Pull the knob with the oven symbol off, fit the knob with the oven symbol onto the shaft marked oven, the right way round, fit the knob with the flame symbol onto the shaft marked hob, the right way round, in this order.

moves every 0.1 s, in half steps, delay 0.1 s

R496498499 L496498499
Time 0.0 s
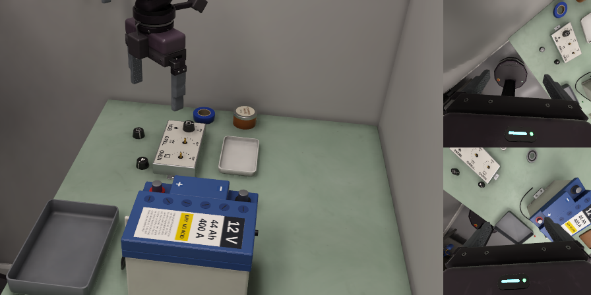C536 R478630467500600500567500425110e417545424 L432624569500600500567500425110e349536564

R496492501 L496494501
R496480501e505482505 L496480501e506486499
R496464499e505464503 L496462501e506468499
R496452499e505456505 L496452499e505460497
R496448501e502458507 L494450499e505462497
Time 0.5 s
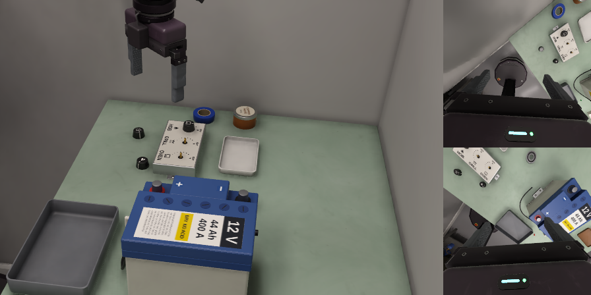C536 R478623467500600500566500425110e417538424 L432616569500600500567500425110e348529564

R496452501e503458505 L496454501e505464497
R496458499e505460505 L498458501e506464499
R498464500e507462504 L498466500e508466500
R498476500e510472502 L496478499e510474502
hold
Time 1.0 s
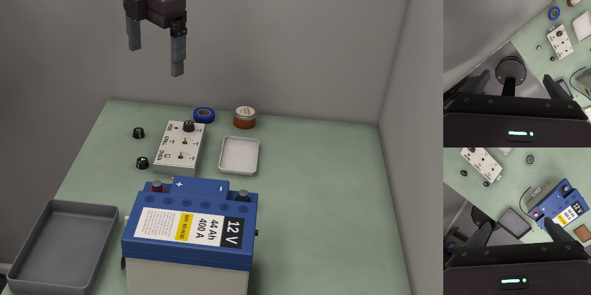C536 R478612467500600500567500425110e417527424 L432606569500600500567500425110e349518564

hold
hold
R496496501
hold
hold
R498500501
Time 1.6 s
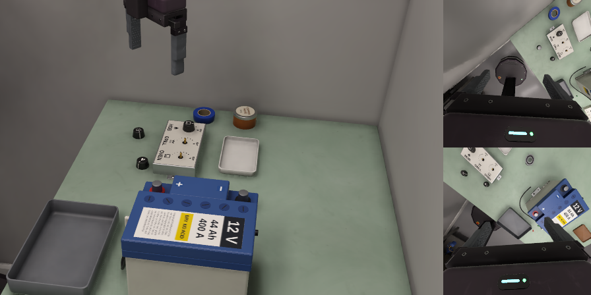C536 R478613467500600500567500425110e417527424 L432606569500600500567500425110e349518564

R501506504502498499500
R506514508505498497500
R510520511507498496500e517526488
R515526516510498494500e522534485
R518530521510498492500e523540483
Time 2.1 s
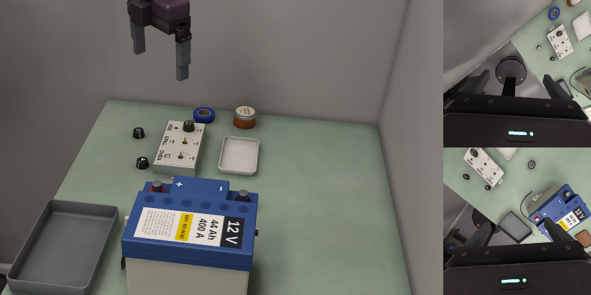C536 R481618470502600505568502427110e420532421 L432606569500600500567500425110e349518564

R521536526513498491500e525546483
R521538532515498489500e525554481
R523542539517498490500e528562480
R524546543519500488500e529570484
R525548547519502488500e527580484
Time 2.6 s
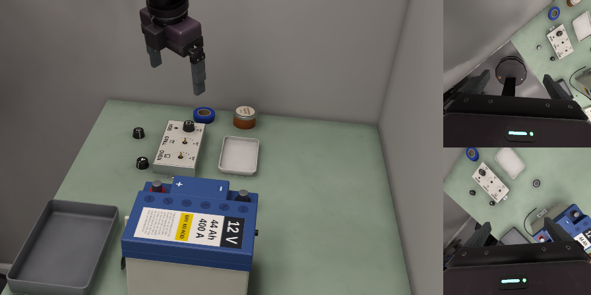C536 R489630479511597520569507428110e426548415 L432606569500600500567500425110e349518564

R525548551520504486500e524584487
R524548555522506487500e519590488
R521548559524510487500e516596494
R518546560524512487500e513598497
R516544562523514489500e509604506
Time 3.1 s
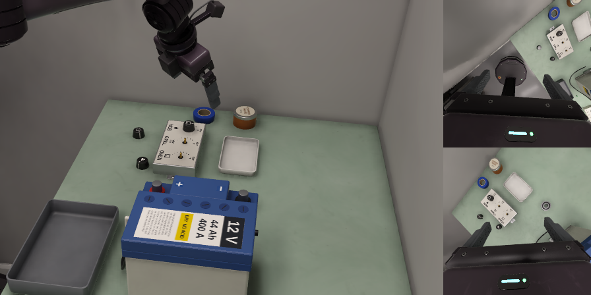C536 R497645497526588540564515425110e431573412 L432606569500600500567500425110e349518564

R513540563523518491500e503608511
R510542560522522493500e496608516
R508538560522522493500e490606522
R503536556520524495500e487602530
R499536553517526498500e483598535
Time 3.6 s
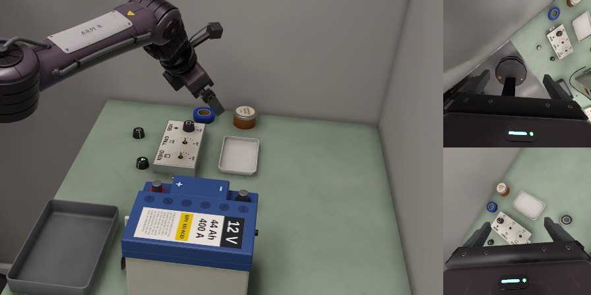C536 R500656512539578549550527418110e430601417 L432606569500600500567500425110e349518564

R496534550516526502500e480592540
R491534547514526503500e477586544
R487532544513524505500e475576545
R484530541511524507500e472568547
R481528536509524506500e472562547
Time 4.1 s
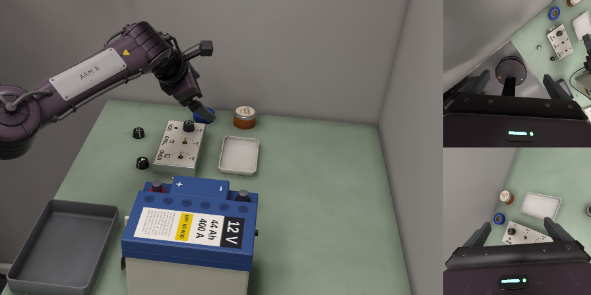C536 R499666525547574548527540412110e423623428 L432606569500600500567500425110e349518564

R478526532508520508500e471554544
R477522527506518510500e473546543
R477520525504518509500e475538541
R478518523504514509500e479532536
R479516520502510507500e482524531
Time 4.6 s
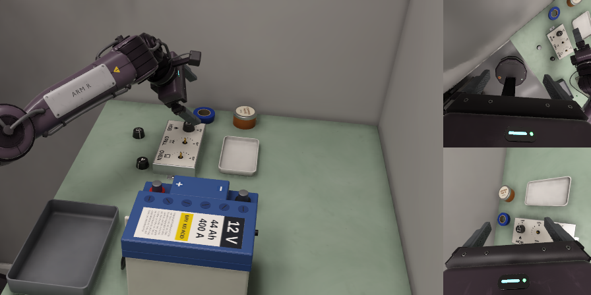C536 R493673533548576544508546412110e415636439 L432606569500600500567500425110e349518564

R482512514502510507500e486520525
R483508510501508504500e491514520
R488504507501504502500e494508515
hold
hold
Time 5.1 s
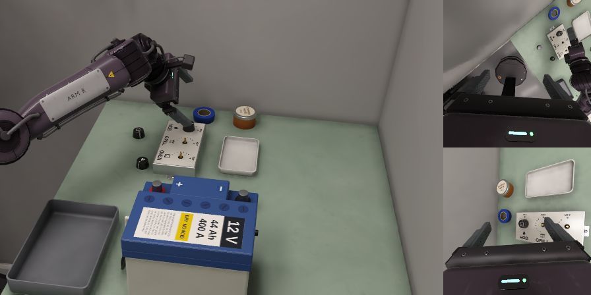C536 R490675536548577542501547412110e412639443 L432606569500600500567500425110e349518564

hold
hold
hold
R494494501
hold
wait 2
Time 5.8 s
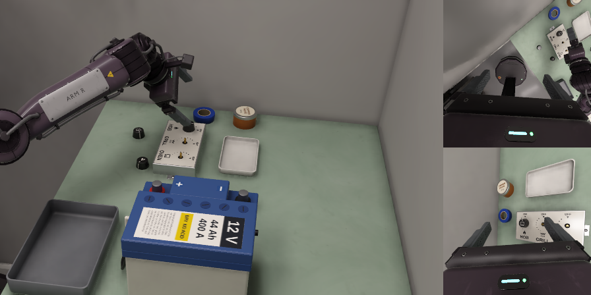C536 R490675536548577542501548412110e412639443 L432606569500600500567500425110e349518564

R499506506491502512488
R499516512482504524466
R500522518471506536500
R499526520462504544460e545478671
R498524524460500546460e541454677
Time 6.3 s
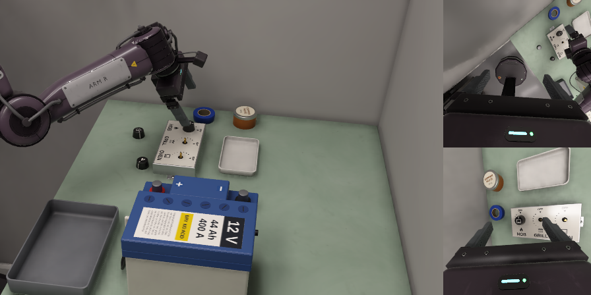C536 R491680538527593523488527405089e419638470 L432606569500600500567500425110e349518564

R489524526460496544460e543434644
R485520519469494534473e543436587
R490516508478496521500e536450538
R494508499489498510500e524470512
L497498497
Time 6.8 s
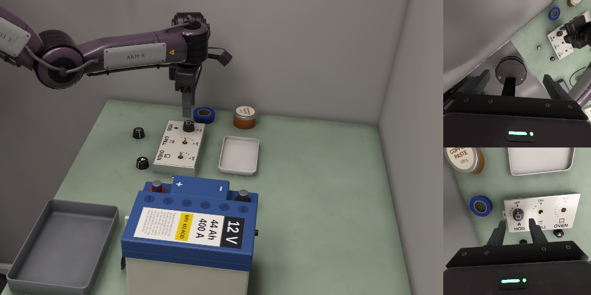C536 R490686543500600500488500401047e428626491 L432606569500600500567500425110e348518564

hold
hold
R496524499
R496548499
R497550497
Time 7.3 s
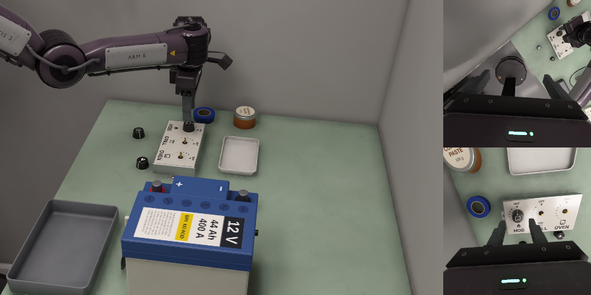C536 R490692543500600500488500401047e428626489 L432606569500600500567500425110e349518564

R499542498
R497524497
R496504499
hold
R496496501500500500460
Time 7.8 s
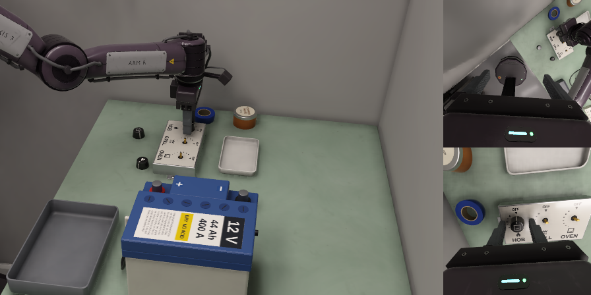C536 R490698543500600500488500401047e429626488 L432606569500600500567500425110e349518564

R496496499500500500460
R496496499500500500460
hold
R494496499500500500460
R494496501500500498470
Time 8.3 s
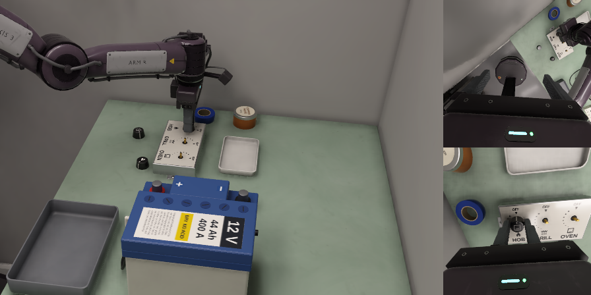C536 R490698543499600500488500401029e429626488 L432606569500600500567500425110e349518564

hold
hold
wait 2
R496492501
R496486501
R494476501
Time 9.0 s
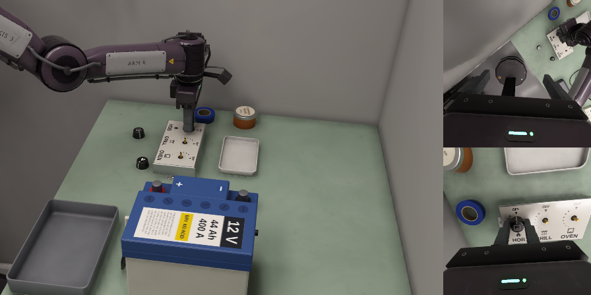C536 R490697543500600500488500401029e429626488 L432606569500600500567500425110e349518564

R495468497
R492468475
R488472450500500502500
R487482427e465534491
R487492410e449544492
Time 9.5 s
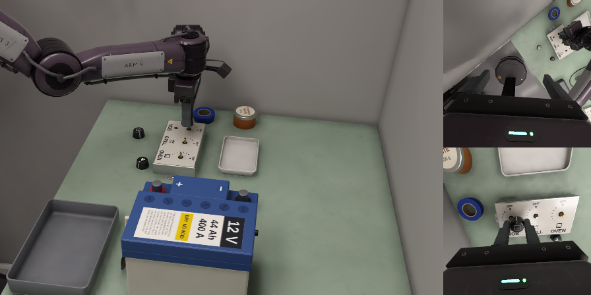C536 R489690535500600501488501401029e423632487 L432606569500600500567500425110e349518564

R484498405e445542489
R486500414e454534487
R489506437e472524481
R493512463
R496510483498500500500
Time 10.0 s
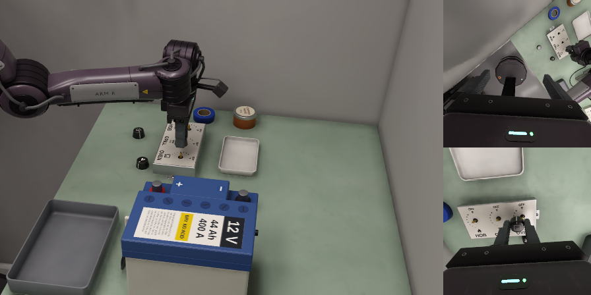C536 R487691514500600500488500401029e411641483 L432606569500600500567500425110e349518564

R497506495
hold
R496498501
hold
hold
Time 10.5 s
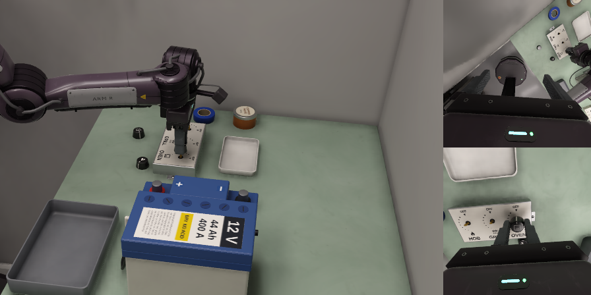C536 R487693513500600499488499401029e411641482 L432606569500600500567500425110e349518564

R496504499
R496510499
R496508499
R498504500
R498502500
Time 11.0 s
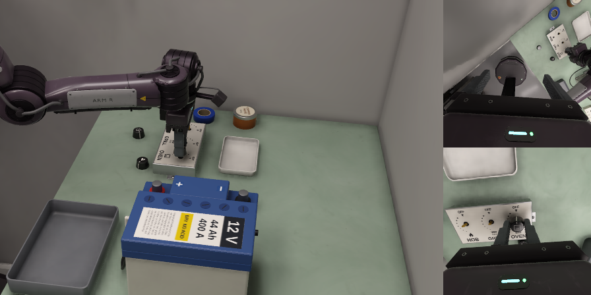C536 R487695513500600500488499401029e412641480 L432606569500600500567500425110e349518564

R496504499
hold
hold
hold
R496500499
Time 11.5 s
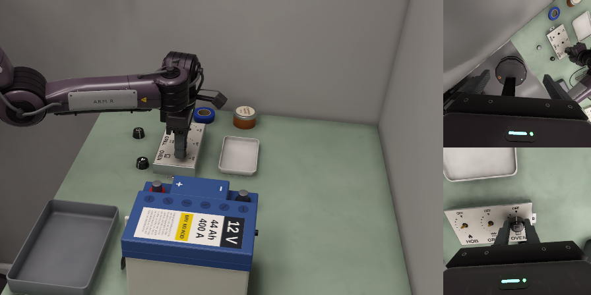C536 R487696513500600500488500401029e412641480 L432606569500600500567500425110e349518564

R496504499
R496508499
R496510499
R496510499
R496506499
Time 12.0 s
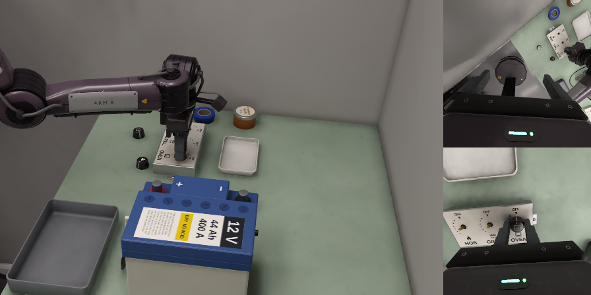C536 R487698513500600500488500401029e413641478 L432606569500600500567500425110e349518564

R496502499
R496498499
R496496499
hold
hold
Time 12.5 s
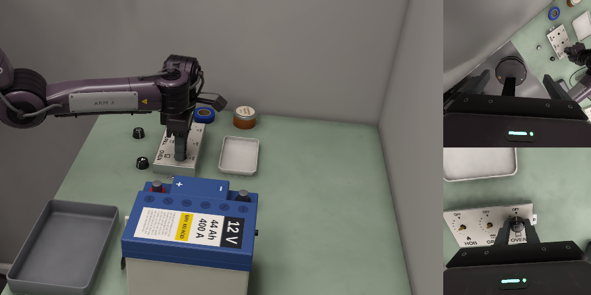C536 R487698513499600500488500401029e412641478 L432606569500600500567500425110e349518564

hold
hold
R496498499
R496500499500500500518
hold
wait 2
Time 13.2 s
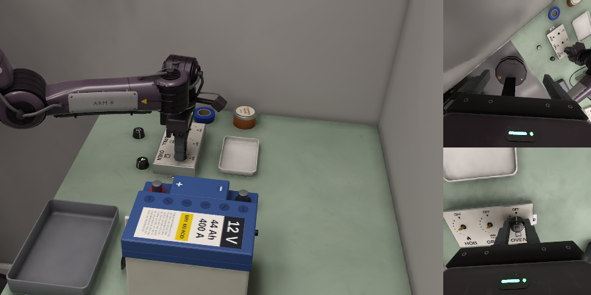C536 R487698513500600500488500401036e412641478 L432606569500600500567500425110e349518564

hold
R496498501
R496496501
R496488501
R498478501
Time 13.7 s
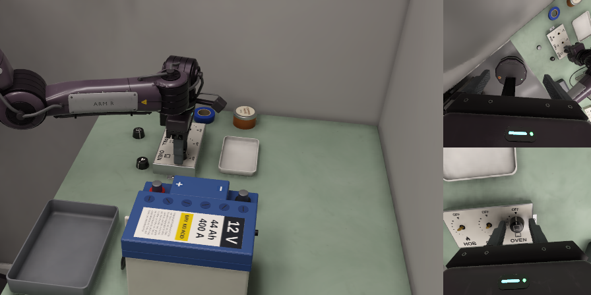C536 R487697513500600500488500401047e412641479 L432606569500600500567500425110e349518564

R498472501
R492470500
R467472502
R437476503
R419486501e422522524
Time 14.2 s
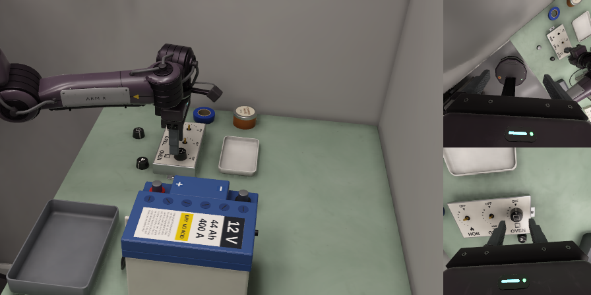C536 R480691513500600500488500401047e403643487 L432606569499600500567500425110e349518564

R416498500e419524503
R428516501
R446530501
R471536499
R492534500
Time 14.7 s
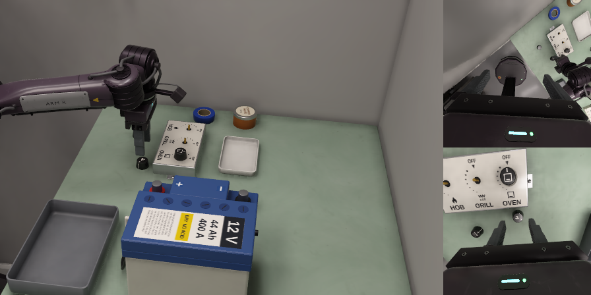C536 R464696514500600500488500401047e388648484 L432606569500600500567500425110e349518564

R498520500
hold
hold
hold
R482498506500518498500
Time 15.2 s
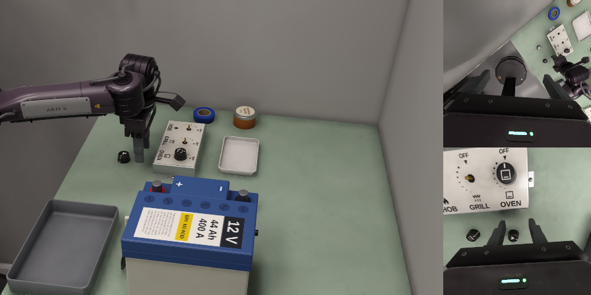C536 R464698514500600500488500401047e389648481 L432606569500600500567500425110e349518564

R468498513500538498500
R456496518500550500500
R452496519502556500500
R459498517502548500500
R470498511500534500500
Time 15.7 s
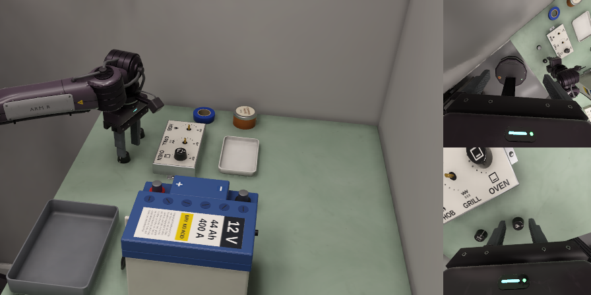C536 R453698518500600500444500417047e379650478 L432606569500600500567500425110e349518564

R484498506500518500500
hold
hold
hold
R498514500
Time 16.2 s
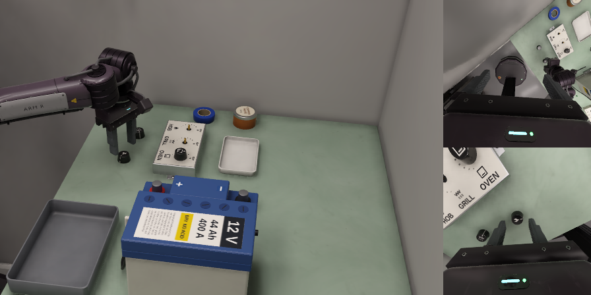C536 R452699519500600501440500420047e378650477 L432606569500600500567500425110e349518564

R499528498
R499532498
R499526498
R498514500
hold
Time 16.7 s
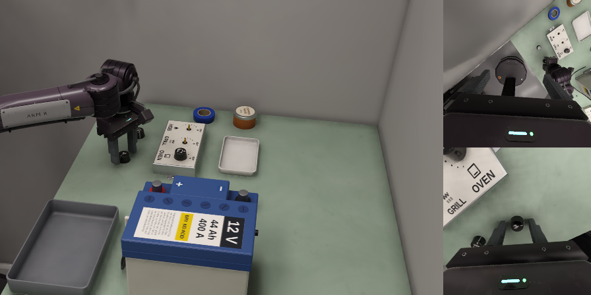C536 R453705518500600500440500420047e380651472 L432606569500600500567500425110e349518564

R496498501
R496498501498498500460
R498498501498500500460
R498498500500500498460
hold
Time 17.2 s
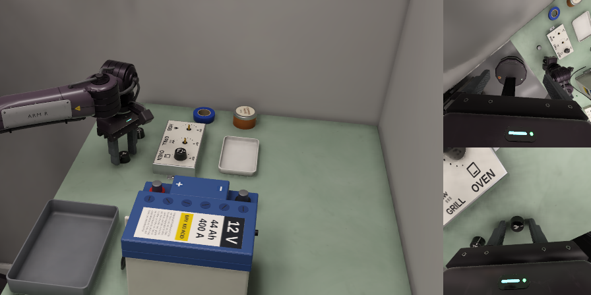C536 R452706519500600500440500420047e381651471 L432606569500600500567500425110e349518564

R498498500500500500500
hold
hold
R496498499500500500460
hold
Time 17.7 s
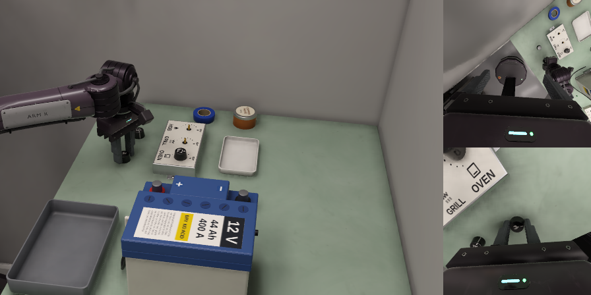C536 R452706518500600500440500420029e381651471 L432606569500600500567500425110e349518564

hold
hold
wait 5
R498498501e499500494
Re498500489
R498496500
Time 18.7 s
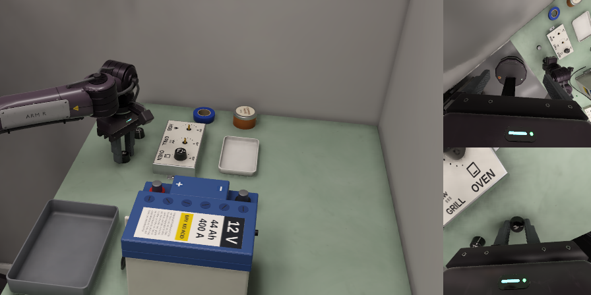C536 R452705519500600500440500420029e380651470 L432606569500600500567500425110e349518564

R498488500
R498480500500496500500
R503466505500476500500
R510452509500454500500
R518448513500438500500
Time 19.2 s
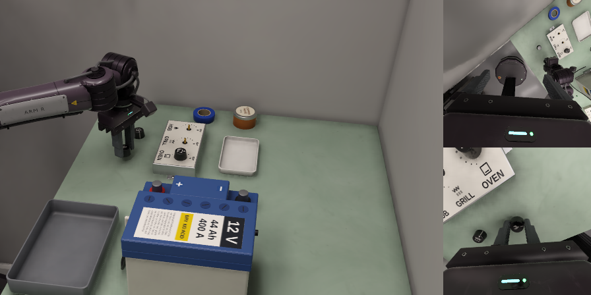C536 R454697520500600500461500408029e379650475 L432606569500600500567500425110e349518564

R524452518500432500500
R533462525498430500500
R542476529498428500500
R550488533500428500500
R554496534502430499500
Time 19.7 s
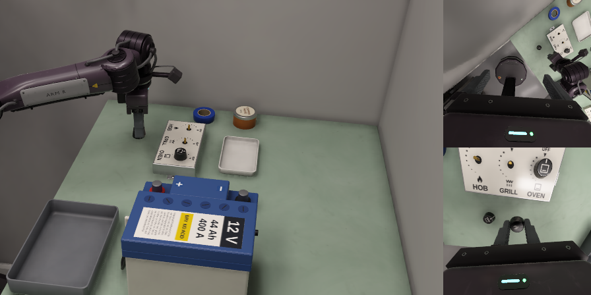C536 R466690528500600500529500404029e391646487 L432606569500600500567500425110e349518564

R555498536500430498500
R555496536500430498500
R553496538500430500500
R553496538500428500500
R553496538502430499500
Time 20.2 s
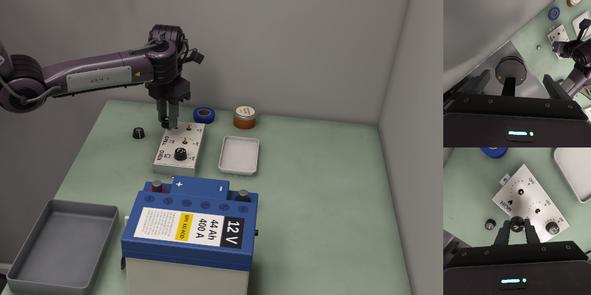C536 R481690537500600500580500440029e414637490 L432606569500600500567500425110e349518564

R549498535502434500500
R536504523500450500500
R522510512500470498500
R507510506502486499500
R500504502
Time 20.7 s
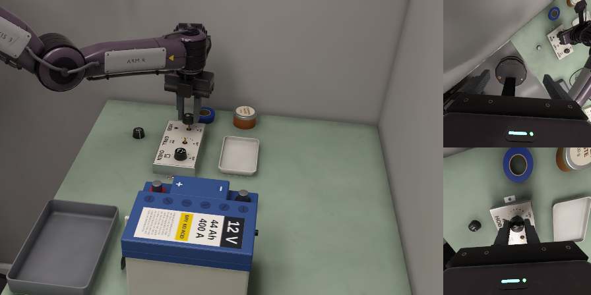C536 R490693543499600500597501476029e428626489 L432606569500600500567500425110e349518564

hold
hold
hold
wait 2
R494496501
R492496500
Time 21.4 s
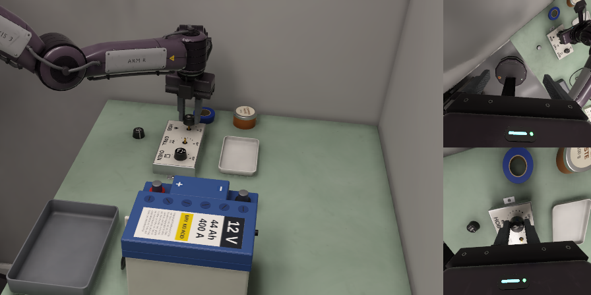C536 R491693543499600500597501476029e428626489 L432606569500600500567500425110e349518564

hold
hold
hold
R496502499498498500500
R497508497
R497508497500500500500
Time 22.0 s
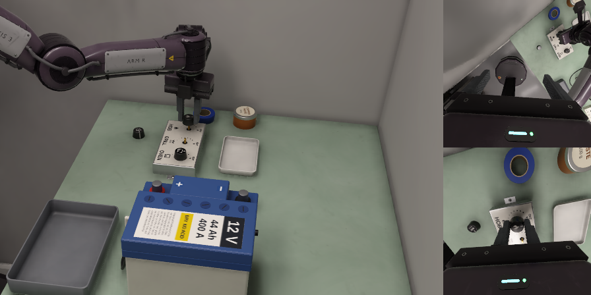C536 R490694543499600500597500476029e428626489 L432606569500600500567500425110e349518564

R496506499
R496504501
R496502499
hold
hold
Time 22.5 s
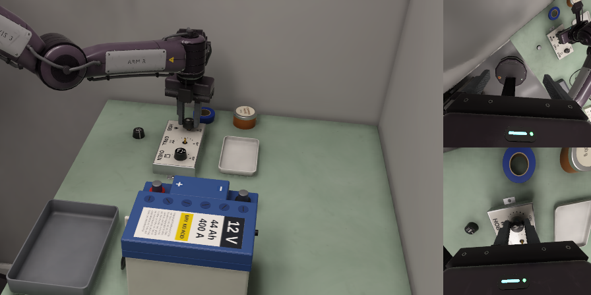C536 R490696543499600500597501476029e429626488 L432606569500600500567500425110e349518564

R496502499
R496506499
R496508499
R496508499
R496508499
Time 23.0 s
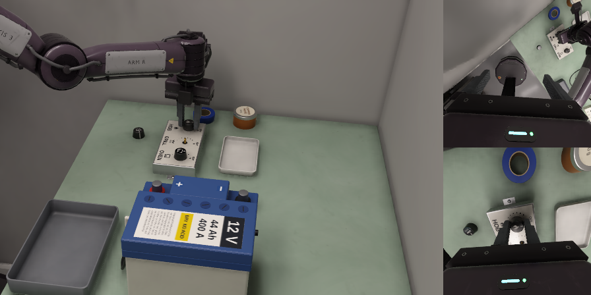C536 R490698543499600500597501476029e429626488 L432606569500600500567500425110e349518564

R496506499
R496502499
R496498499
R496496499
hold
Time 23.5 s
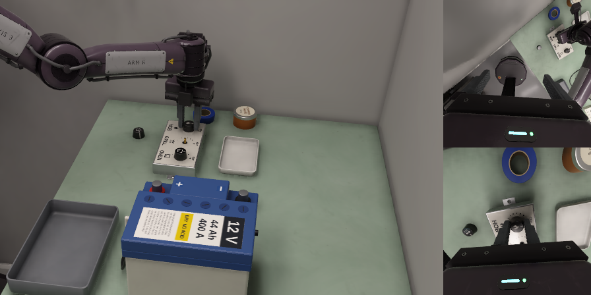C536 R490698543499600500597501476029e429626488 L432606569500600500567500425110e349518564

hold
R496498499
R496500499500500500518
hold
hold
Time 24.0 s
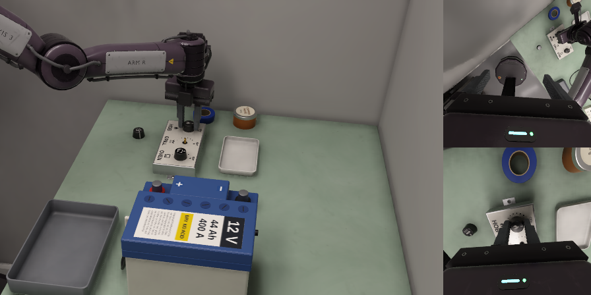C536 R490698543499600500597501476029e429626488 L432606569500600500567500425110e349518564

hold
hold
hold
hold
R494496501e493506504
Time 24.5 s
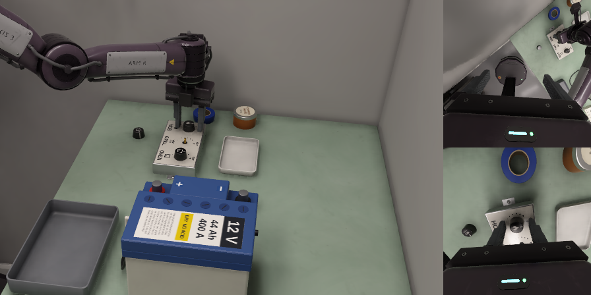C536 R491698543499600500597501476047e429626488 L432606569500600500567500425110e349518564

Re480516505
Re476518504
Re478516505
Re480514505
Re482512506
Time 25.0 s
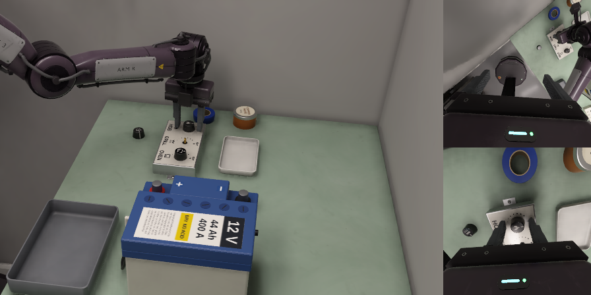C536 R490698543499600500597501476047e422632489 L432606569500600500567500425110e349518564

Re486508505
Re488506505
hold
R496490499e495500505
R499480498
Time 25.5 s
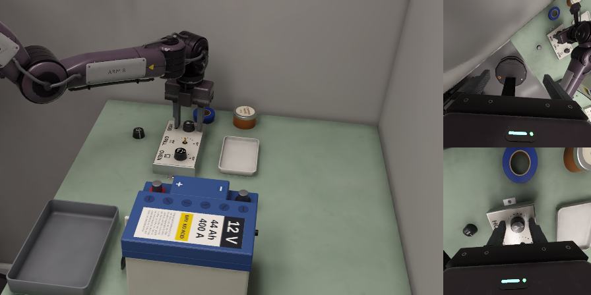C536 R490698543499600500597501476047e417635490 L432606569500600500567500425110e349518564

R496474499
R494468499
R483448492
R471424483
R468422480
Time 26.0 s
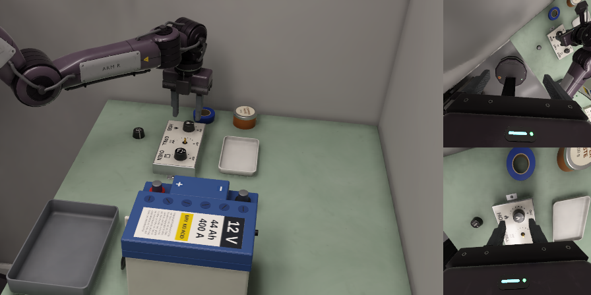C536 R487685541499600500597501476047e413637490 L432606569500600500567500425110e349518564

R496496499500500500500
hold
hold
hold
hold
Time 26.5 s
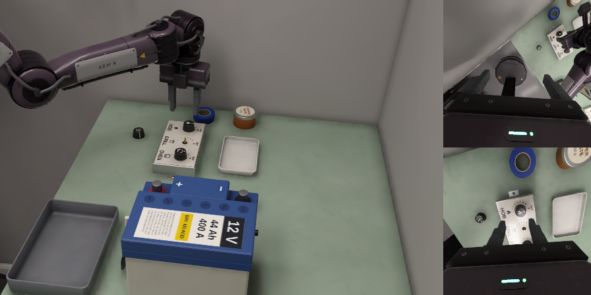C536 R488685541499600500597501476047e413637490 L432606569499600500567500425110e349518564

hold
R495488503507500498500
R497476503513500497500
R499464504520500495500
R499458506522500493500
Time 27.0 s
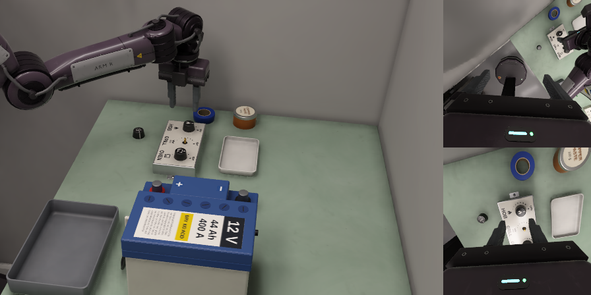C536 R488680541502600510597501476047e410639491 L432606569500600500567500425110e349518564

R497464505520500495500
R497476503513500497500
R498486501
hold
hold
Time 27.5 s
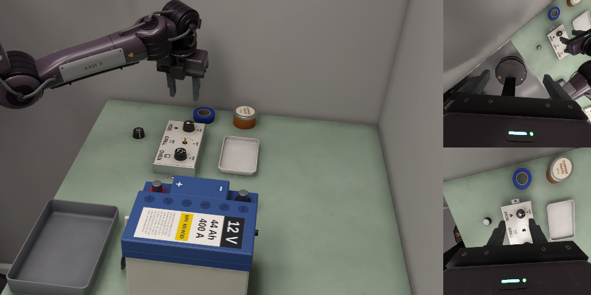C536 R488675542504598520597501476047e406640493 L432606569500600500567500425110e349518564

hold
hold
hold
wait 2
R498498501502500500500
hold
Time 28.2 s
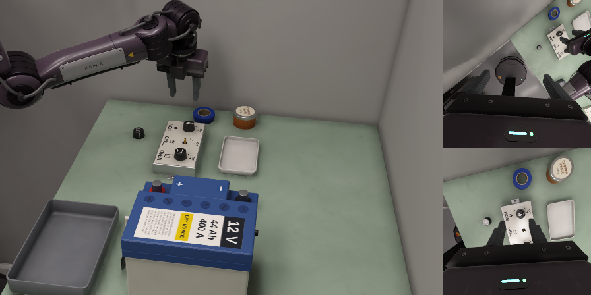C536 R488675542504598520597501476047e406640493 L432606569500600500567500425110e349518564

R496498499
hold
hold
hold
hold
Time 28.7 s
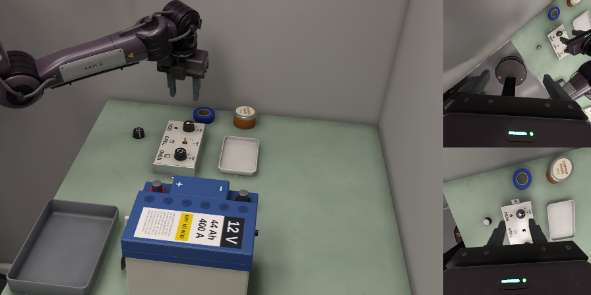C536 R488675542504598520597501476047e406640493 L432606569500600500567500425110e349518564

hold
hold
hold
hold
hold
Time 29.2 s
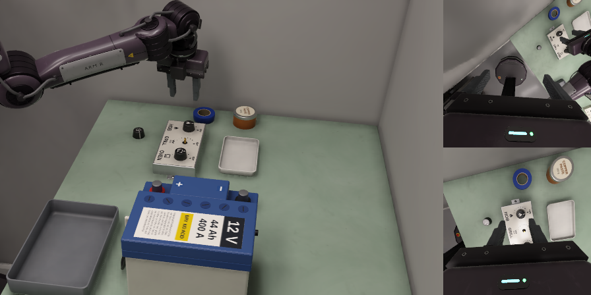C536 R488675542504598520597501476047e406640493 L432606569500600500567500425110e349518564

done
